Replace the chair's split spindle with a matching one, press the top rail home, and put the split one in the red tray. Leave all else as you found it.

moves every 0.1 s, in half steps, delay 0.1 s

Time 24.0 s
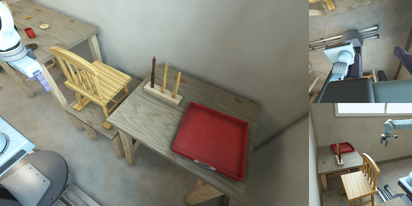C552 R405598345499600500586501448072e327541320

hold
R500500504500502500500
R500500509500506500500
R503502519500514500500
R505504528500522500474
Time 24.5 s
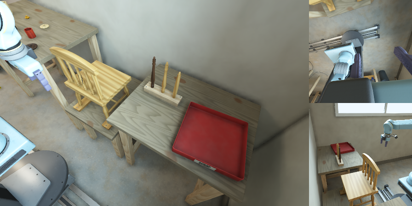C552 R405598346499600500584501446072e327541321

R506504540500530500500
R507504547500536500500
R508504550500538500500
R508504552500538500500
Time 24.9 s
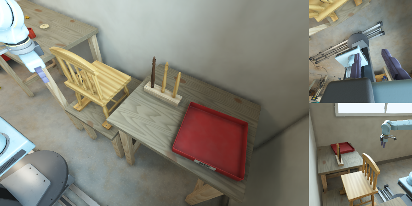C552 R406599355499600500569500427046e330542324

R508504552500538500500
R508504550500536500500
R508506550502536501500
R507504549503538499500
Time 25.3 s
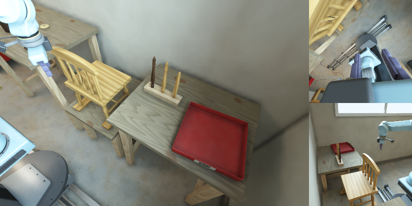C552 R408600366499600500546500411046e335543329

R507504549501538498500
R508504552500538500500
R508504552500536500500
R508504550500536500500
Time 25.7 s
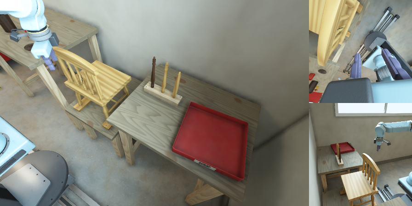C552 R410601377500600500519500402046e339545334

R507504549502538501500
R508506550502538501500
R507504549500538500500
R508506550500538500500
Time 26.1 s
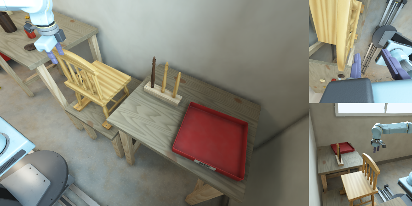C552 R411602388500600500491500400046e343547341

R508506550500538500500
R507504549500536500500
R506504546500534500500
R505504542500530500500
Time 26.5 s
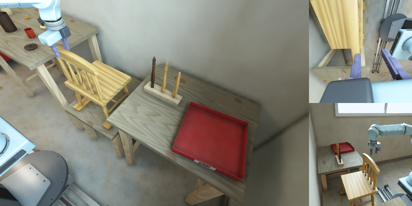C552 R413603399500600500463500407046e347550349

R506502531500524500500
R504502521503516499500
R502502510503508499500
hold
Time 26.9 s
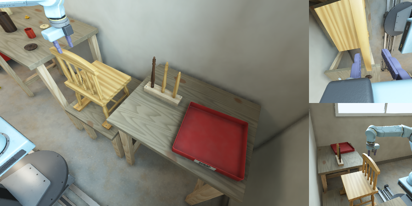C552 R414604405500600500449500414046e349553354

hold
hold
R501508503
R499518506
R500534509
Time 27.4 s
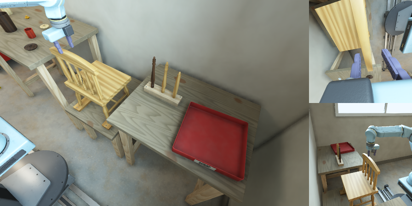C552 R414604405500600501449501414046e349553354

R499546506
R498550504
R496544498
R497534497
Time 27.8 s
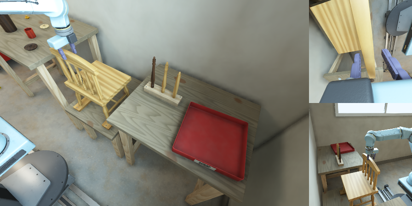C552 R413614406500600500449501414046e349554355

R496524494
R496514494
R499508497
R501504498
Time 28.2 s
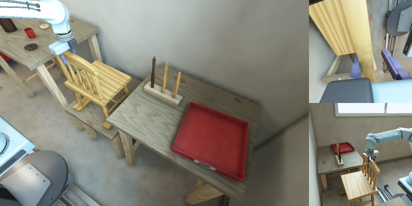C552 R413619405500600501449501414046e349554355

hold
hold
R500498500500500500460
R500498500500500500460
R500500500500500500460
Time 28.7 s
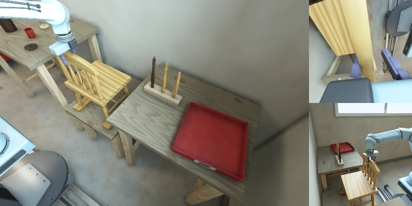C552 R413619405500600500449501414045e349554355

R500500500500500500464
hold
R500500500500500500500
hold
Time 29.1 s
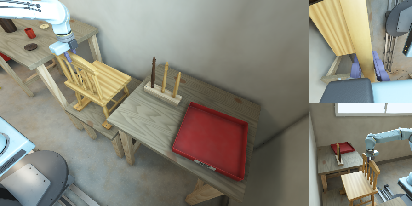C552 R413619405500600500449500414024e349554355

hold
R500498500
R500494500
R500488500
R500480500
R500470500
R500474500
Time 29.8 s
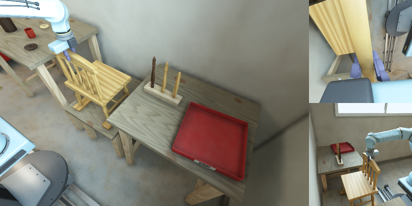C552 R413617405500600500449500414024e349553355

R500472500
R500468500
R500474500
R500482500
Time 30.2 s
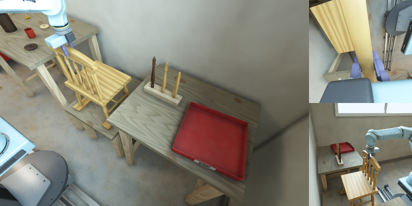C552 R413611405500600500449500414024e349553354

hold
hold
hold
R507498514
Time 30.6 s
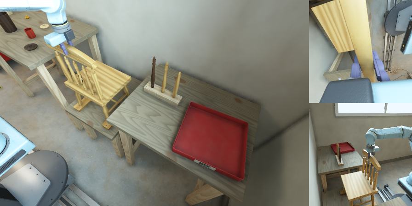C552 R413609405500600500449500414024e349553354

R518498532
R534500557
R545502575
R550512584
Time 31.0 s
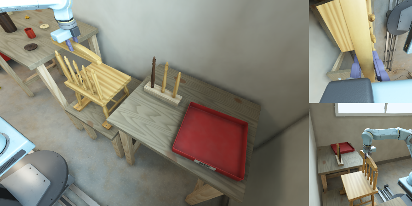C552 R418609414500600500449500414024e353557360

R548526578
R542548569
R535570555
R523586537
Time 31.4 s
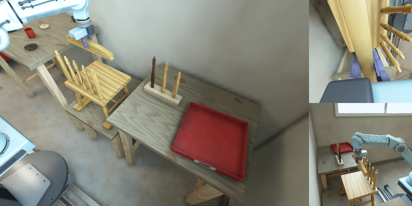C552 R427617430500600500449500414024e366574374

R513596521
R505602509500500500500
R501608503
R500606500
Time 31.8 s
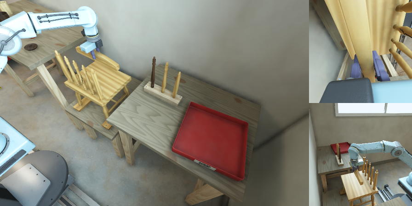C552 R430639434500600500449500414024e370581379

R500602500
R500590500
R498574499
R498550499
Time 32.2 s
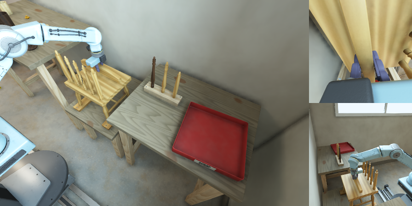C552 R430660434500600500449500414024e371585382

R500532500
R500516500
R500510500500500500516
R501504498
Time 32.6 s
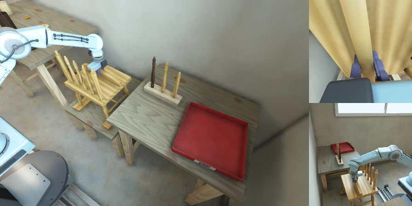C552 R430667434500600500449500414024e372588384

hold
hold
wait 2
R501498503
R501494503
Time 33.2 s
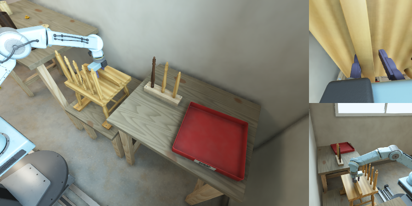C552 R430667434500600500449500414040e372588384

R503478503
R503458503
R501434503
R501412503
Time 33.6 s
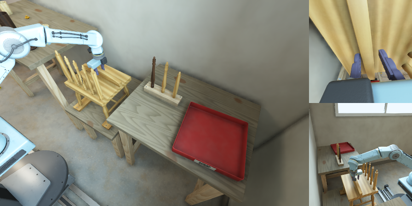C552 R430660435500600500449500414040e372587383

R500400500
R500398500
R499396497
R498398495
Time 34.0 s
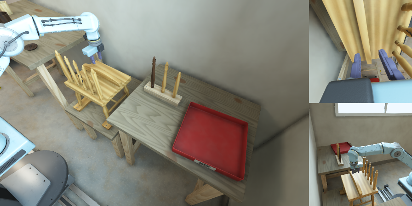C552 R431642435500600500449500414040e370583381

R489402484
R482412472500500500494
R471428452
R464446438
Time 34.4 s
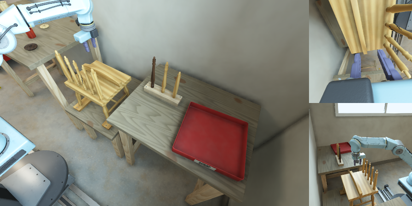C552 R428619431500600500449500414034e368578377

R457472430
R455492425
R455504425
R458508431
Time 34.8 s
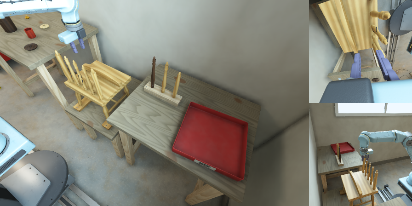C552 R419613415500600500449500414034e357562365

R470510449
R480508467
R490506487
hold
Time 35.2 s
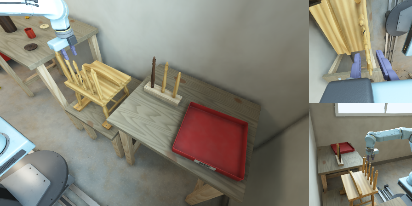C552 R413615405500600500449500414034e349554356

hold
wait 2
R500506500
R500516500
R497530501
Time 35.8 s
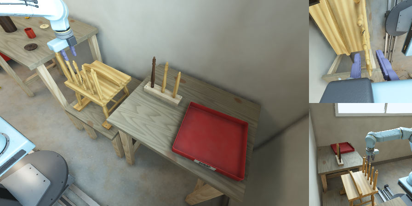C552 R413616405500600500449500414034e348553355

R495540502
R495542502
R496536500
R497528497
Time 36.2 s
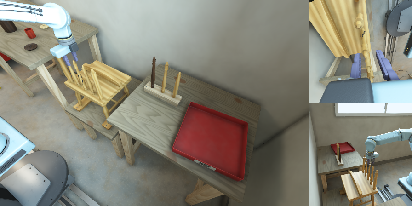C552 R412624406500600500449500414034e349554356

R497520497
R499512497
R499508497
hold
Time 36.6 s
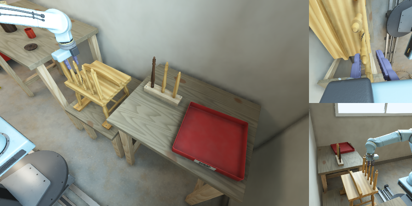C552 R411628405500600500449500414034e349554357

hold
R500500500500500500466
hold
hold
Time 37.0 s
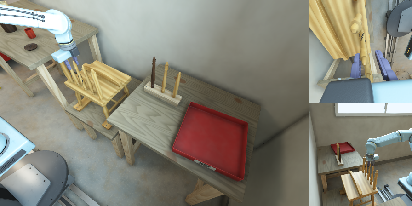C552 R411629405500600500449500414028e349554357

hold
hold
hold
hold
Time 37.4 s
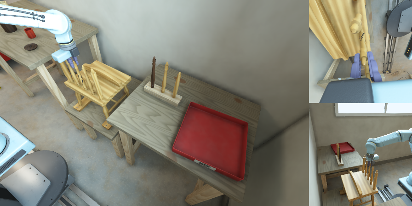C552 R411629405500600500449500414015e349554357

hold
R500496500
R500490500
R500480500
R500472500
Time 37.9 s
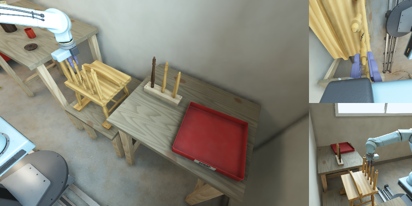C552 R411627405500600500449500414015e349554357

R501460503
R505452509
R514446524
R524446539
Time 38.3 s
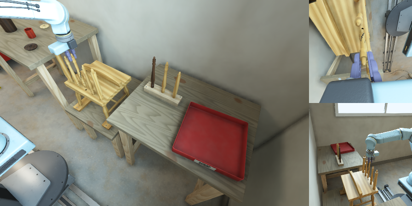C552 R412618406500600500449500414015e348554356

R529448548
R530450551
R524462539
R517476525
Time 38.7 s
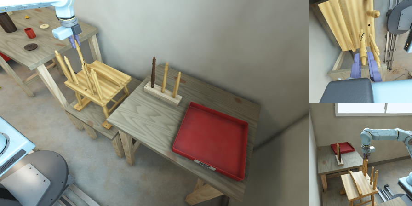C552 R418607416500600500449500414015e354559363

R508486512
hold
R500500500
hold
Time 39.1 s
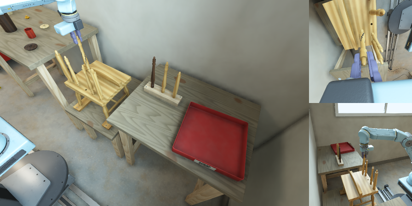C552 R419605419500600500449500414015e357563366

hold
B500495500
B500485500
B500474500
B500464500
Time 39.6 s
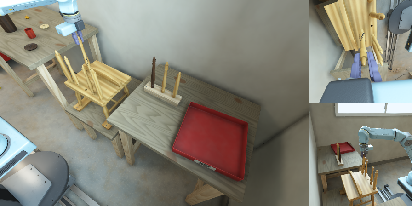C552 R421605417500600500449500414015e359563365

B501456501
B501449501
B500443501
B500438500
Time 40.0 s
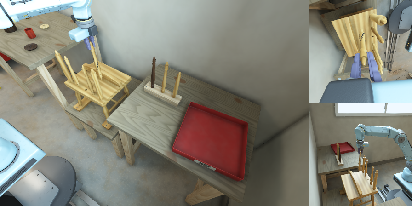C552 R439605407500600500449500414015e375563355

B501436500
B501435501
B500436501
B500438501
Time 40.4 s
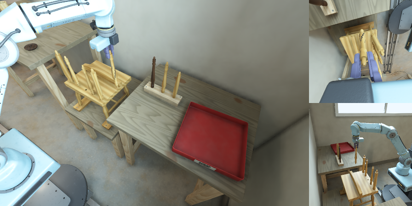C552 R461605394500600500449500414015e399563341

B500442500
B500447500
B501455500
B501463501
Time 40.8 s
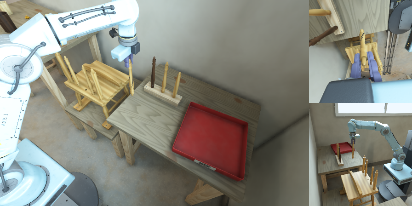C552 R485605380500600500449500414015e421563328

B500472501
B499482500
B500492500
hold
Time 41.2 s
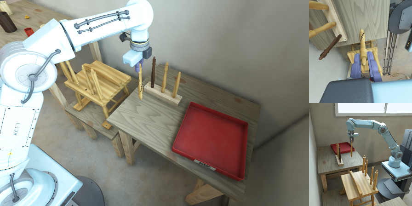C552 R494605374500600500449500414015e432563322

hold
hold
hold
hold
hold
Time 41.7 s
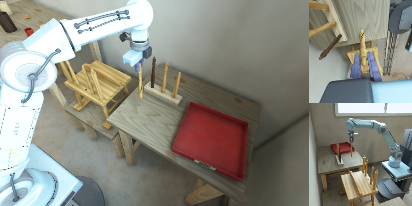C552 R493605375500600500449500414015e432563322

R513502490497500497500
R529502478495498491500
R555504461493498486500
R574506448489496480500
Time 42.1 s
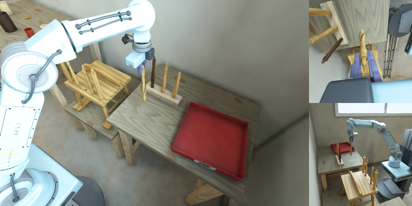C552 R498605372504600498450500413015e432563321

R586510440487496475500
R588510436487496475500
R591508433487496475500
R593506434485496474500
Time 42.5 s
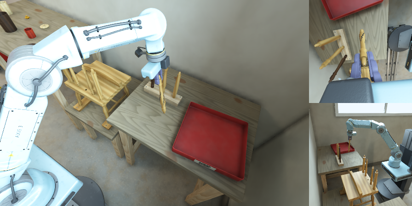C552 R514607360519598490453501412015e436564319

R589506437486496472500
R589506437486496472500
R590506435487496475500
R589506437487496475500
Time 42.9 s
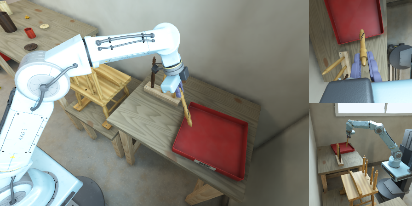C552 R536608345540589481456500410015e441566318

R589508437489496475500
R588510436489496480500
R583514441493498486500
R583520443497498492500
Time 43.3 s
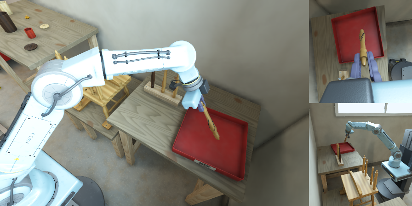C552 R555610331554580475459500409015e449570315

R576528447
R566532451
R547540464
R528548482
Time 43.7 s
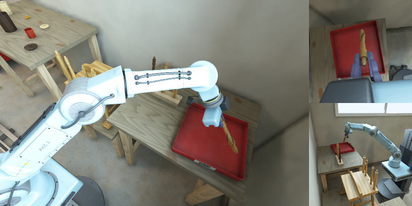C552 R571617320556579475460500409015e462579311

R511552496
R500556500
R486550507502500505500
R475546511504500511500
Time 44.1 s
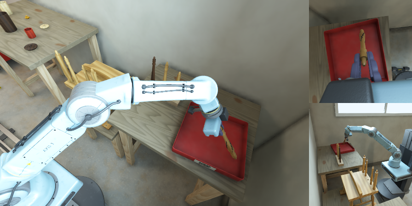C552 R572628318556579476460500408015e465582311

R467548516507500514500
R459554519509500519500
R459558519510500522500
R462560516509500524500
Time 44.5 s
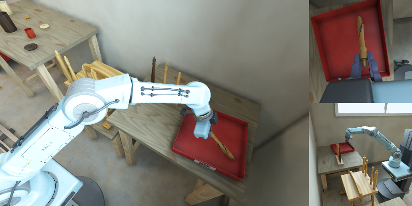C552 R565639322547586480460500408015e463581312

R469562515509500524500
R472564514511500525500
R475560511510500522500
R482556507511500520500
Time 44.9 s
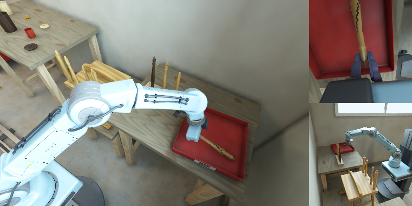C552 R558652325532594486459500409015e465583311

R487548505509500519500
R492540503506500516500
R494532504506500511500
R497526503505500509500
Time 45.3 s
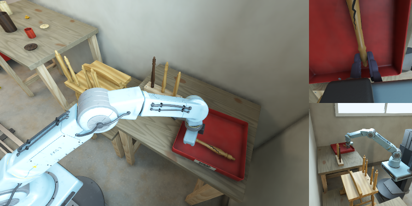C552 R555662326520598491459500409015e469587309

R497518501504500506500
R497512501502500505512
hold
hold
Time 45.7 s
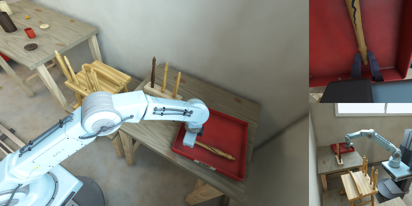C552 R555666326516598493459500409021e472590309

hold
R502498501
R502490501
R502482501
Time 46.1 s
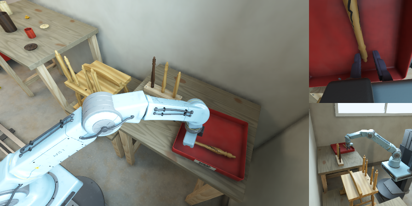C552 R555665327516599493459500409027e472590308

R501476503
R499478502
R500486500
hold
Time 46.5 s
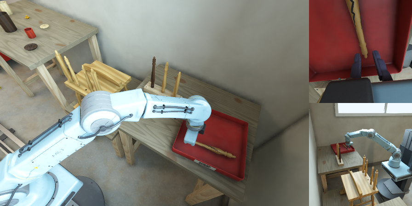C552 R555661327516599493459500409027e471589308

hold
hold
hold
R499494502e501492494
R499484502e501482494
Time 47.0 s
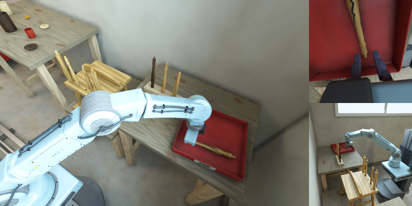C552 R555660327516599493459500409027e471589308

R500470500e501470498
R500462500e500460500
R500452500e498454499
R500444500e498454499
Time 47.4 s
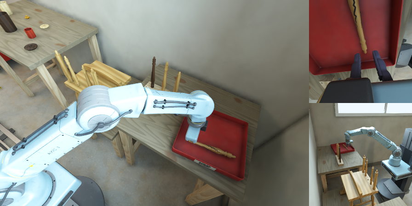C552 R555653327516599493459500409027e471583307

R500448500e498456499
R500460500e500460500
R500464500e500460500
R500460500e500460500
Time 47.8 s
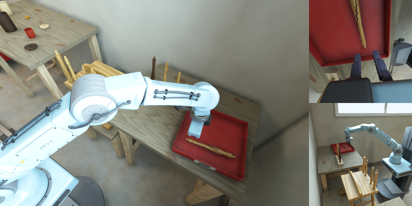C552 R555644327516599493459500409027e471573307

R500460500e500460500
R500460500e500458500
R500460500e500458500
R500458500e500458500
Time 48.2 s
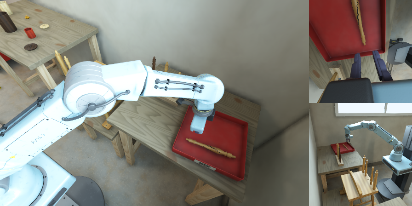C552 R555634327516599493459500409027e471564307

R500456500e500458500
R500460500e500458500
R500458500e500458500
R500460500e500458500
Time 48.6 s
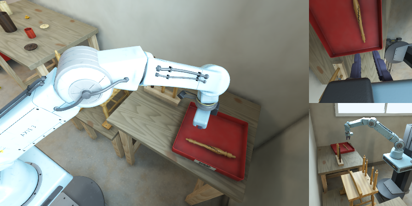C552 R555625327516599493459500409027e471555307

R500458500e500458500
R500464500e500460500
R500474500e502464501
R502486501e502480501
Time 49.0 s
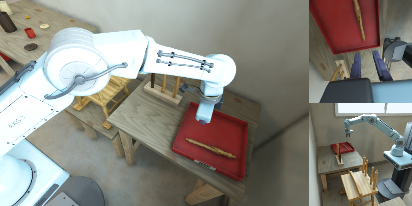C552 R555617327516599493459500409027e471546307

hold
hold
hold
hold
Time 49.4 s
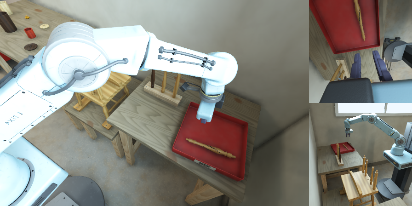C552 R555616327516599493459500409027e471544307

hold
R492500508500496500500
R483500519500490500500
R468500536500482500500
R458502549499476502507
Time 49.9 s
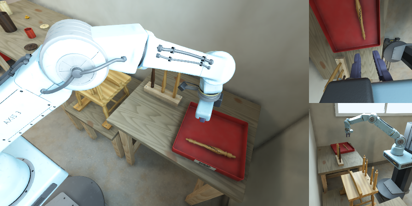C552 R553616329516599494462500407027e470542308

R448504562499468502500
R441504572499464502500
R440504572499464502500
R436504574498462504500
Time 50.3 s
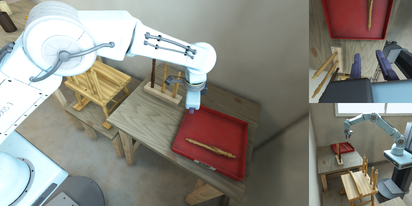C552 R544616339516599496480500402034e464537312

R437504573498462504500
R439504573501464503500
R441504574501464503500
R445504579499462502500
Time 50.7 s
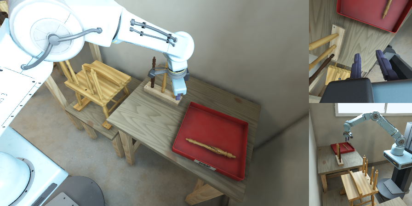C552 R529617357514599501512499401034e458534317

R452504584499462502500
R457506586500464504500
R463506588500466504500
R470504587499470502500
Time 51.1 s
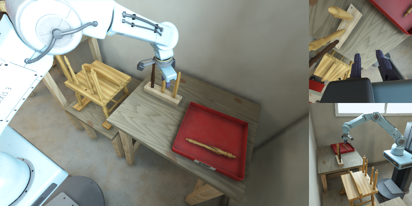C552 R518618375511599504539499408034e455536323

R477502577500476500500
R486502562500484500500
R494500539
R497500523502498501500
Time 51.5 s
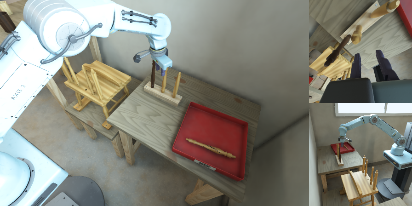C552 R513619391510599505555499417034e455543331

R500500511
hold
hold
hold
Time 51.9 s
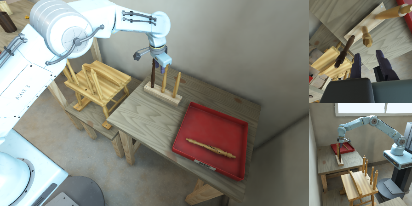C552 R512619395509599506556500417034e455545333

R507500499
R516504503
R525508507
R531508509500498500492
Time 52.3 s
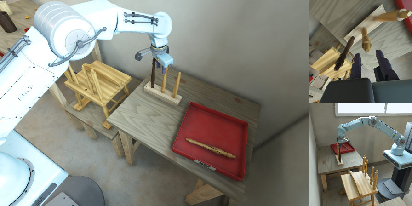C552 R515620395509599506556500417034e456546334

R532508508
R526506505500500500500
R516504503
R508500501
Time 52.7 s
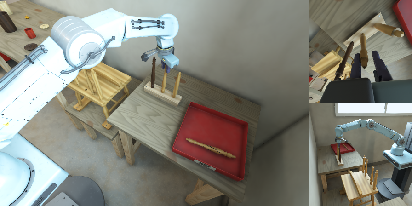C552 R520621396509599506557500418026e460554336

R503500499
hold
hold
R500500500500500500474
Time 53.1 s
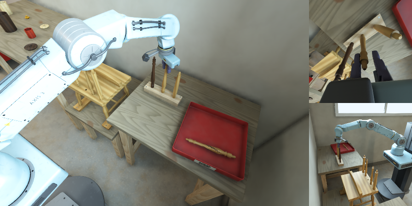C552 R521621396509599506556500417026e460556336

hold
hold
hold
hold
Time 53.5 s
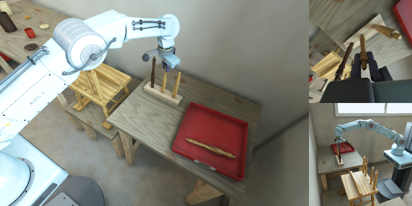C552 R521621396509599506556500417015e460556336

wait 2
R500496500
R500492500
R500484500
R500478500
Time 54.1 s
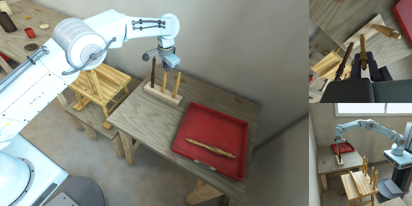C552 R521621396509599506556500417014e460555336

R500472500
R500470500
R500474500
R500482500
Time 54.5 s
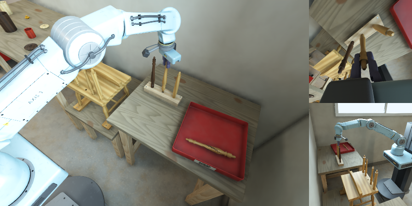C552 R521615396509599506556500417014e460554336

R500492500
hold
hold
R494500493
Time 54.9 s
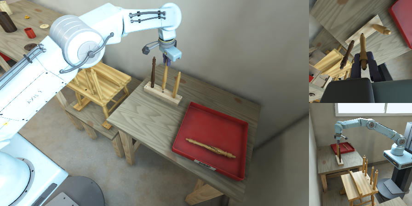C552 R521613397509599506557500418014e459554336

R488500482
R480496467
R469496458
R453496459
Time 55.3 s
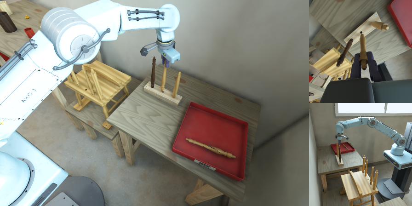C552 R519613393509599506556500417014e458547332

R437498470e466434467
R421498491
R412498507
R405500521
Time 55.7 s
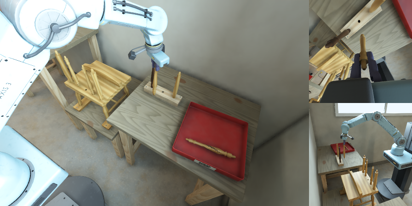C552 R506612386509599507556500417014e450533326

R403502527
R399500530
R400498528
R400500528
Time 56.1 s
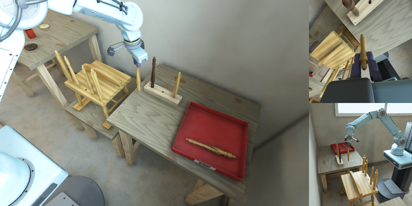C552 R485612391509599506556500417014e438525327

R399502530
R401502530
R401504530
R404506534
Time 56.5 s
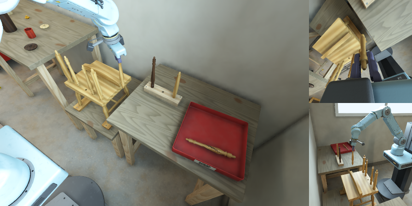C552 R463612397509599506556500417014e427521330

R405510536
R406516539
R405518541
R405518541
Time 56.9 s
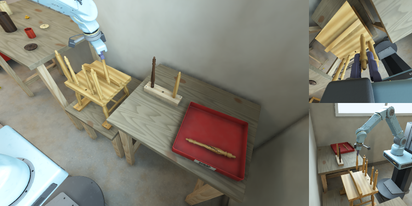C552 R443615405509599506556500417014e417521335

R409518538
R414518525e467510520
R426518509
R441516489
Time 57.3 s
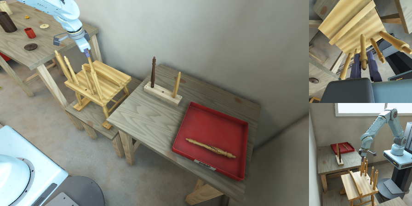C552 R423619413509599506556499417014e408524341

R452516476
R465514471
R476510474
R488506484
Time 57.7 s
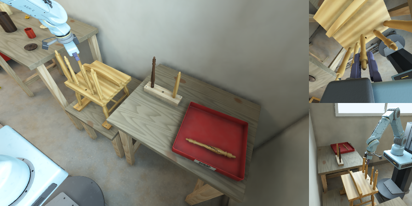C552 R412622409509599506556500417014e403522340

R493502490
hold
hold
hold
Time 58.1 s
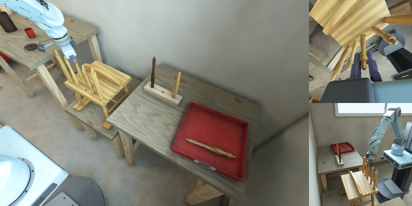C552 R410623406509599506556500417014e402521339

R501502498
R499504493
R498504490
R498504490
R499504488
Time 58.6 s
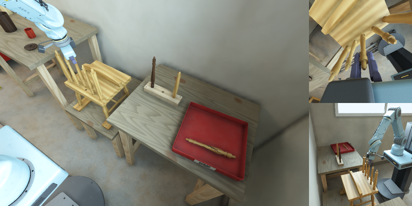C552 R410624405509599506556500417014e402520338

R498506490
R500508496
R500510500
R500512500
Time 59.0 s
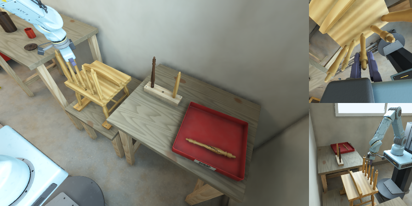C552 R409625403509599506556500417014e402520338

R500512500
R500512500
R500512500
R500512500
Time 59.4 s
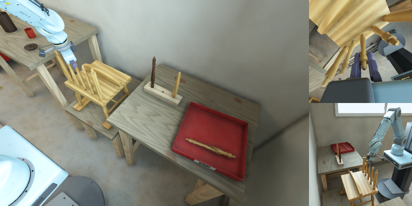C552 R410628403509599506556500417014e402521339

R500512500
R500510500
R500510500
R500512500
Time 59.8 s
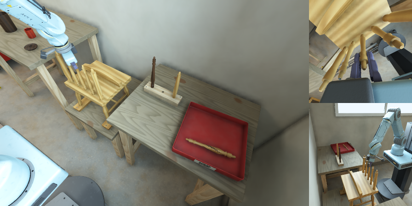C552 R410630403509599506556500417014e402522341

R500510500
R500500500
hold
hold
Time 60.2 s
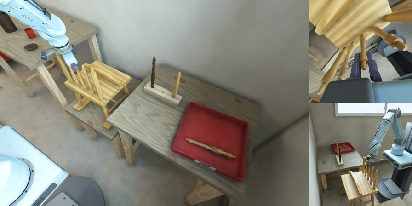C552 R409631403509599506556500417014e402523341

hold
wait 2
R498500499500500500515
hold
hold
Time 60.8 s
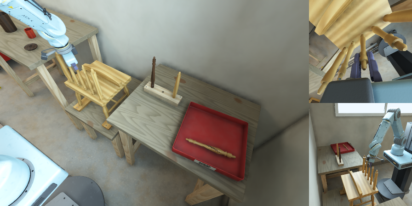C552 R409631403509599506556500417018e402523341

hold
hold
R499498502
R498496504
R498484504
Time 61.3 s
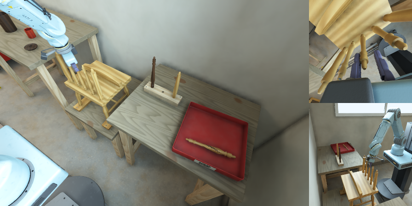C552 R409631403509599506556500417030e402523341

R497468503
R497448501
R499434502
R504436506499506502500
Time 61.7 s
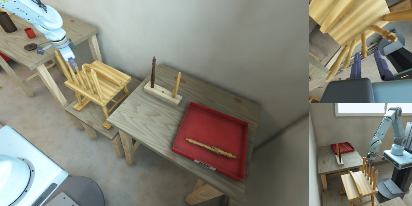C552 R409624404509599506556500417030e401520338

R510450513499514502516
R518472523501524503500
R524490530500530504500
R527500534500534504500
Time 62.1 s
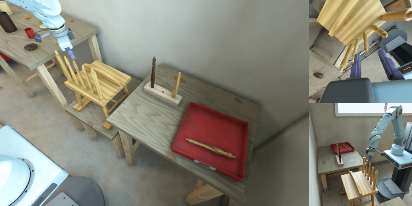C552 R411613407508600505545501411045e401518335

R528502536500538504500
R526502536500538504500
R526502536500536504500
R526502536501536503500
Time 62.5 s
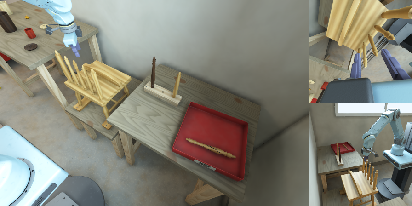C552 R417614415506600503519501402046e403523341

R528502536501536503500
R525504537500536504500
R526504536500536504500
R524516530500536504500
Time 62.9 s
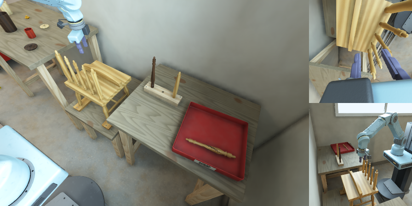C552 R423614423504600501491501400046e404530348

R519534526500534504500
R511562516500532504500
R504584506501530503500
R501596503501526503500
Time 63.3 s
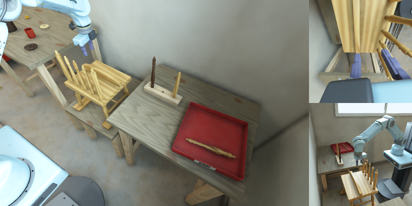C552 R426624428501600500466501406046e406538354

R499598502499526502500
R500578500499520502500
R498552499501514503500
R500526500
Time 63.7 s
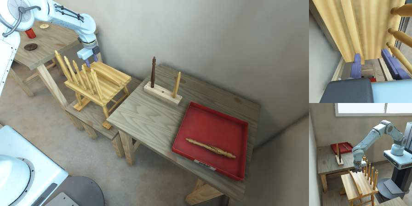C552 R426642428500600500451500413046e406548360

R500510500500502500500
hold
hold
R505506509
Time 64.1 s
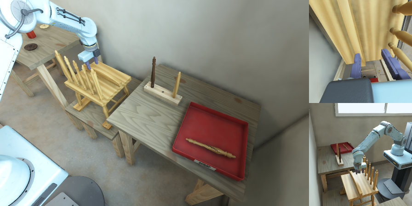C552 R426645428500600500449500414046e406549361

R512516518
R517532530
R521544536
R518554528
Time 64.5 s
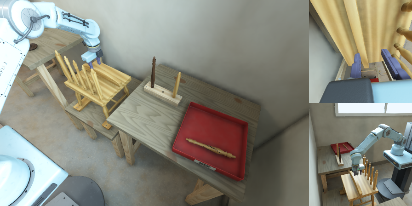C552 R429650432500600500449500414046e408555364

R511556516
R502552505
R498548499
R496538494
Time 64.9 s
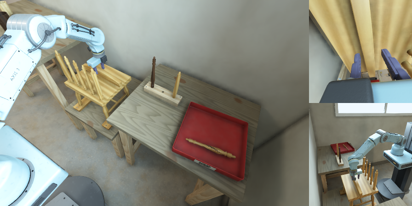C552 R430661435500600500449500414046e410567368

R496526494
R495514496
R497508497
R499504497
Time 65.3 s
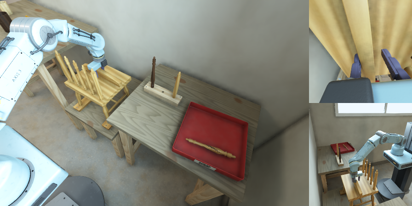C552 R430666434500600500449500414046e410569369

hold
hold
R500500500500500500460
R500500500500500500460
R500500500500500500460
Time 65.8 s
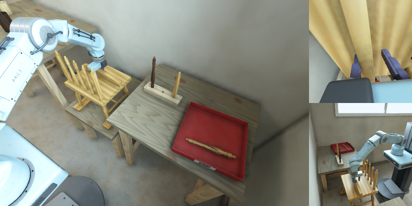C552 R430667434500600500449500414046e410569369

R500500500500500500465
hold
hold
hold
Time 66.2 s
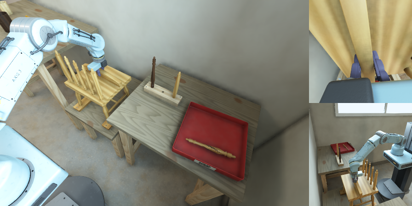C552 R430667434500600500449500414024e410569369

hold
R500494500
R500484500e506488496
R500462500
R502440501
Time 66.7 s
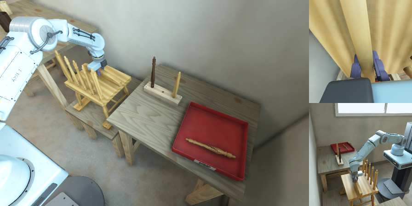C552 R430666434500600500449500414024e410568369

R500416500
R500402500
R501394498
R499396497
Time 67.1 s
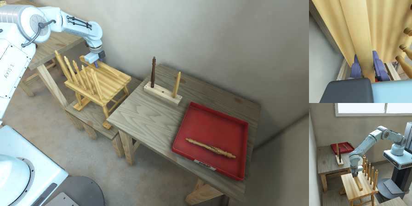C552 R430649434500600500449500414024e409558365

R499394497
R495394496
R489400484
R483410470
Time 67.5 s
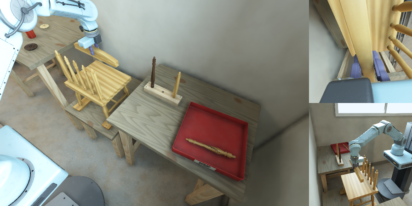C552 R429626434500600500449500414024e408547360

R475424454
R466442443
R459468434
R457488428
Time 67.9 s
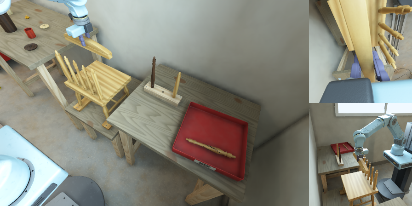C552 R424610425500600500449500414024e403532350

R458500433
R463504440
R472508455
R481510470
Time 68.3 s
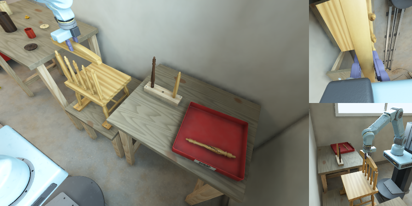C552 R416609412500600501449500414024e397520339

R488510482
R495506491
R499502497e508498497
hold
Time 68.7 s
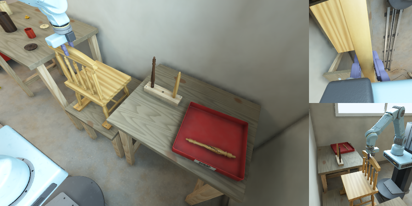C552 R413611405500600500449500414024e396518336

hold
hold
hold
R499502497
R497504497
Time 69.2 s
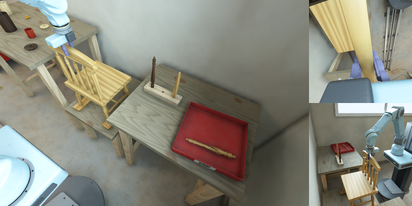C552 R413611405500600500449500414024e397518336

R499508497
R501510498
R500510500
R500508500
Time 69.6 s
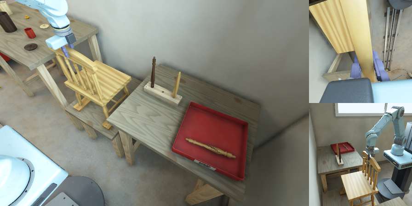C552 R412613405500600500449500414024e397518337

R500508500
R500510500
R500510500
R500510500
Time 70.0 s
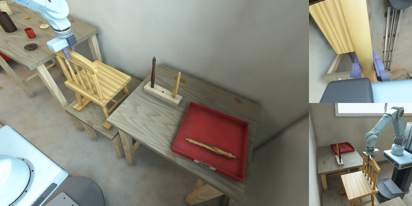C552 R412615405500600500449500414024e397519338

R500510500
R500510500
R500510500
R500510500
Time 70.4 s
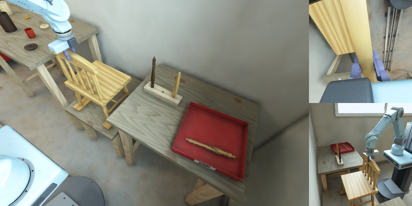C552 R412618405500600500449500414024e397520339

R500510500
R500512500
R500516500
R500520500
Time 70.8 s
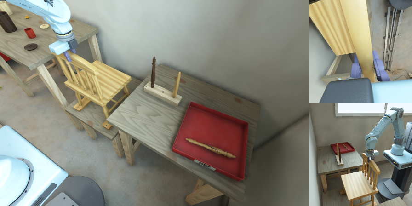C552 R412619405500600500449500414024e397521340

R500524500
R499528502
R499500502
hold
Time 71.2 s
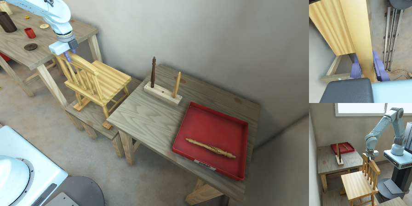C552 R412619405499600500449499414024e397521340

hold
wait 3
R500496500
R500494500
hold
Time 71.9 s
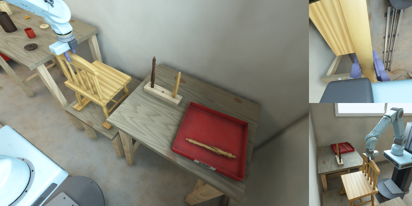C552 R412619405499600500449499414024e397521339

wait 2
R500496500
R500500500501500498526
hold
R498502499
hold
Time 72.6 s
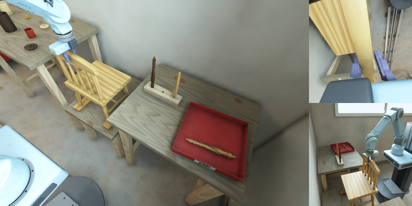C552 R412619405500600500449500414036e397521339

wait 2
R500502500
R500500500
R501494503
R503482503
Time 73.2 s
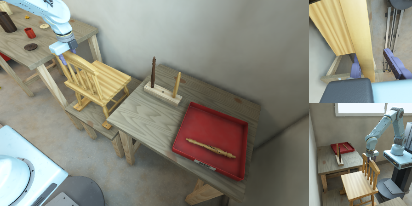C552 R412619405500600500449500414050e397521340

R503468503500500500522
R502452501
R498440495
R487442479
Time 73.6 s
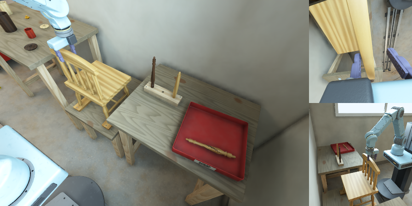C552 R413613406500600500449500414063e397519337

R476452461
R465464445
R461470435
R460476432
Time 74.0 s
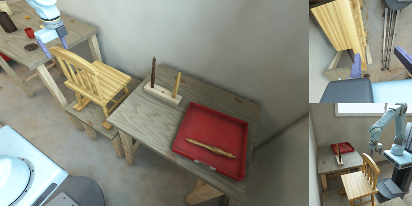C552 R408602398500600500449500414072e394511327

R464480438
R472486455
R482492472
R490496487
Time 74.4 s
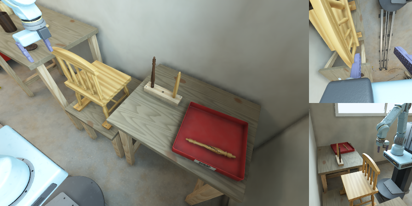C552 R401597385500600500449501414072e391505315

hold
R500500500
hold
hold
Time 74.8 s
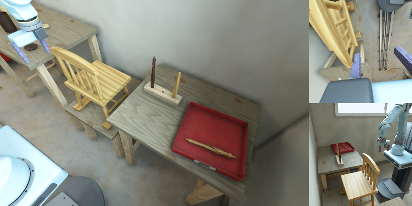C552 R399597383500600500449500414072e391504313

hold
hold
hold
hold
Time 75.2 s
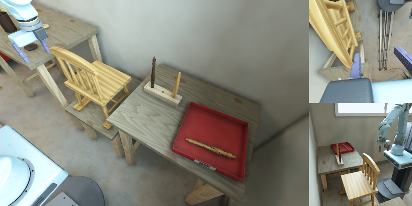C552 R400597383500600500449500414072e391504313

hold
hold
hold
hold
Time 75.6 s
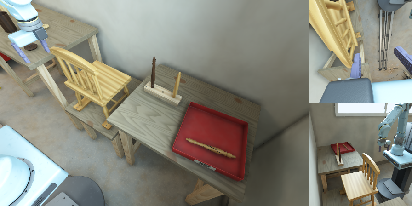C552 R400597383500600500449500414072e391504313

done
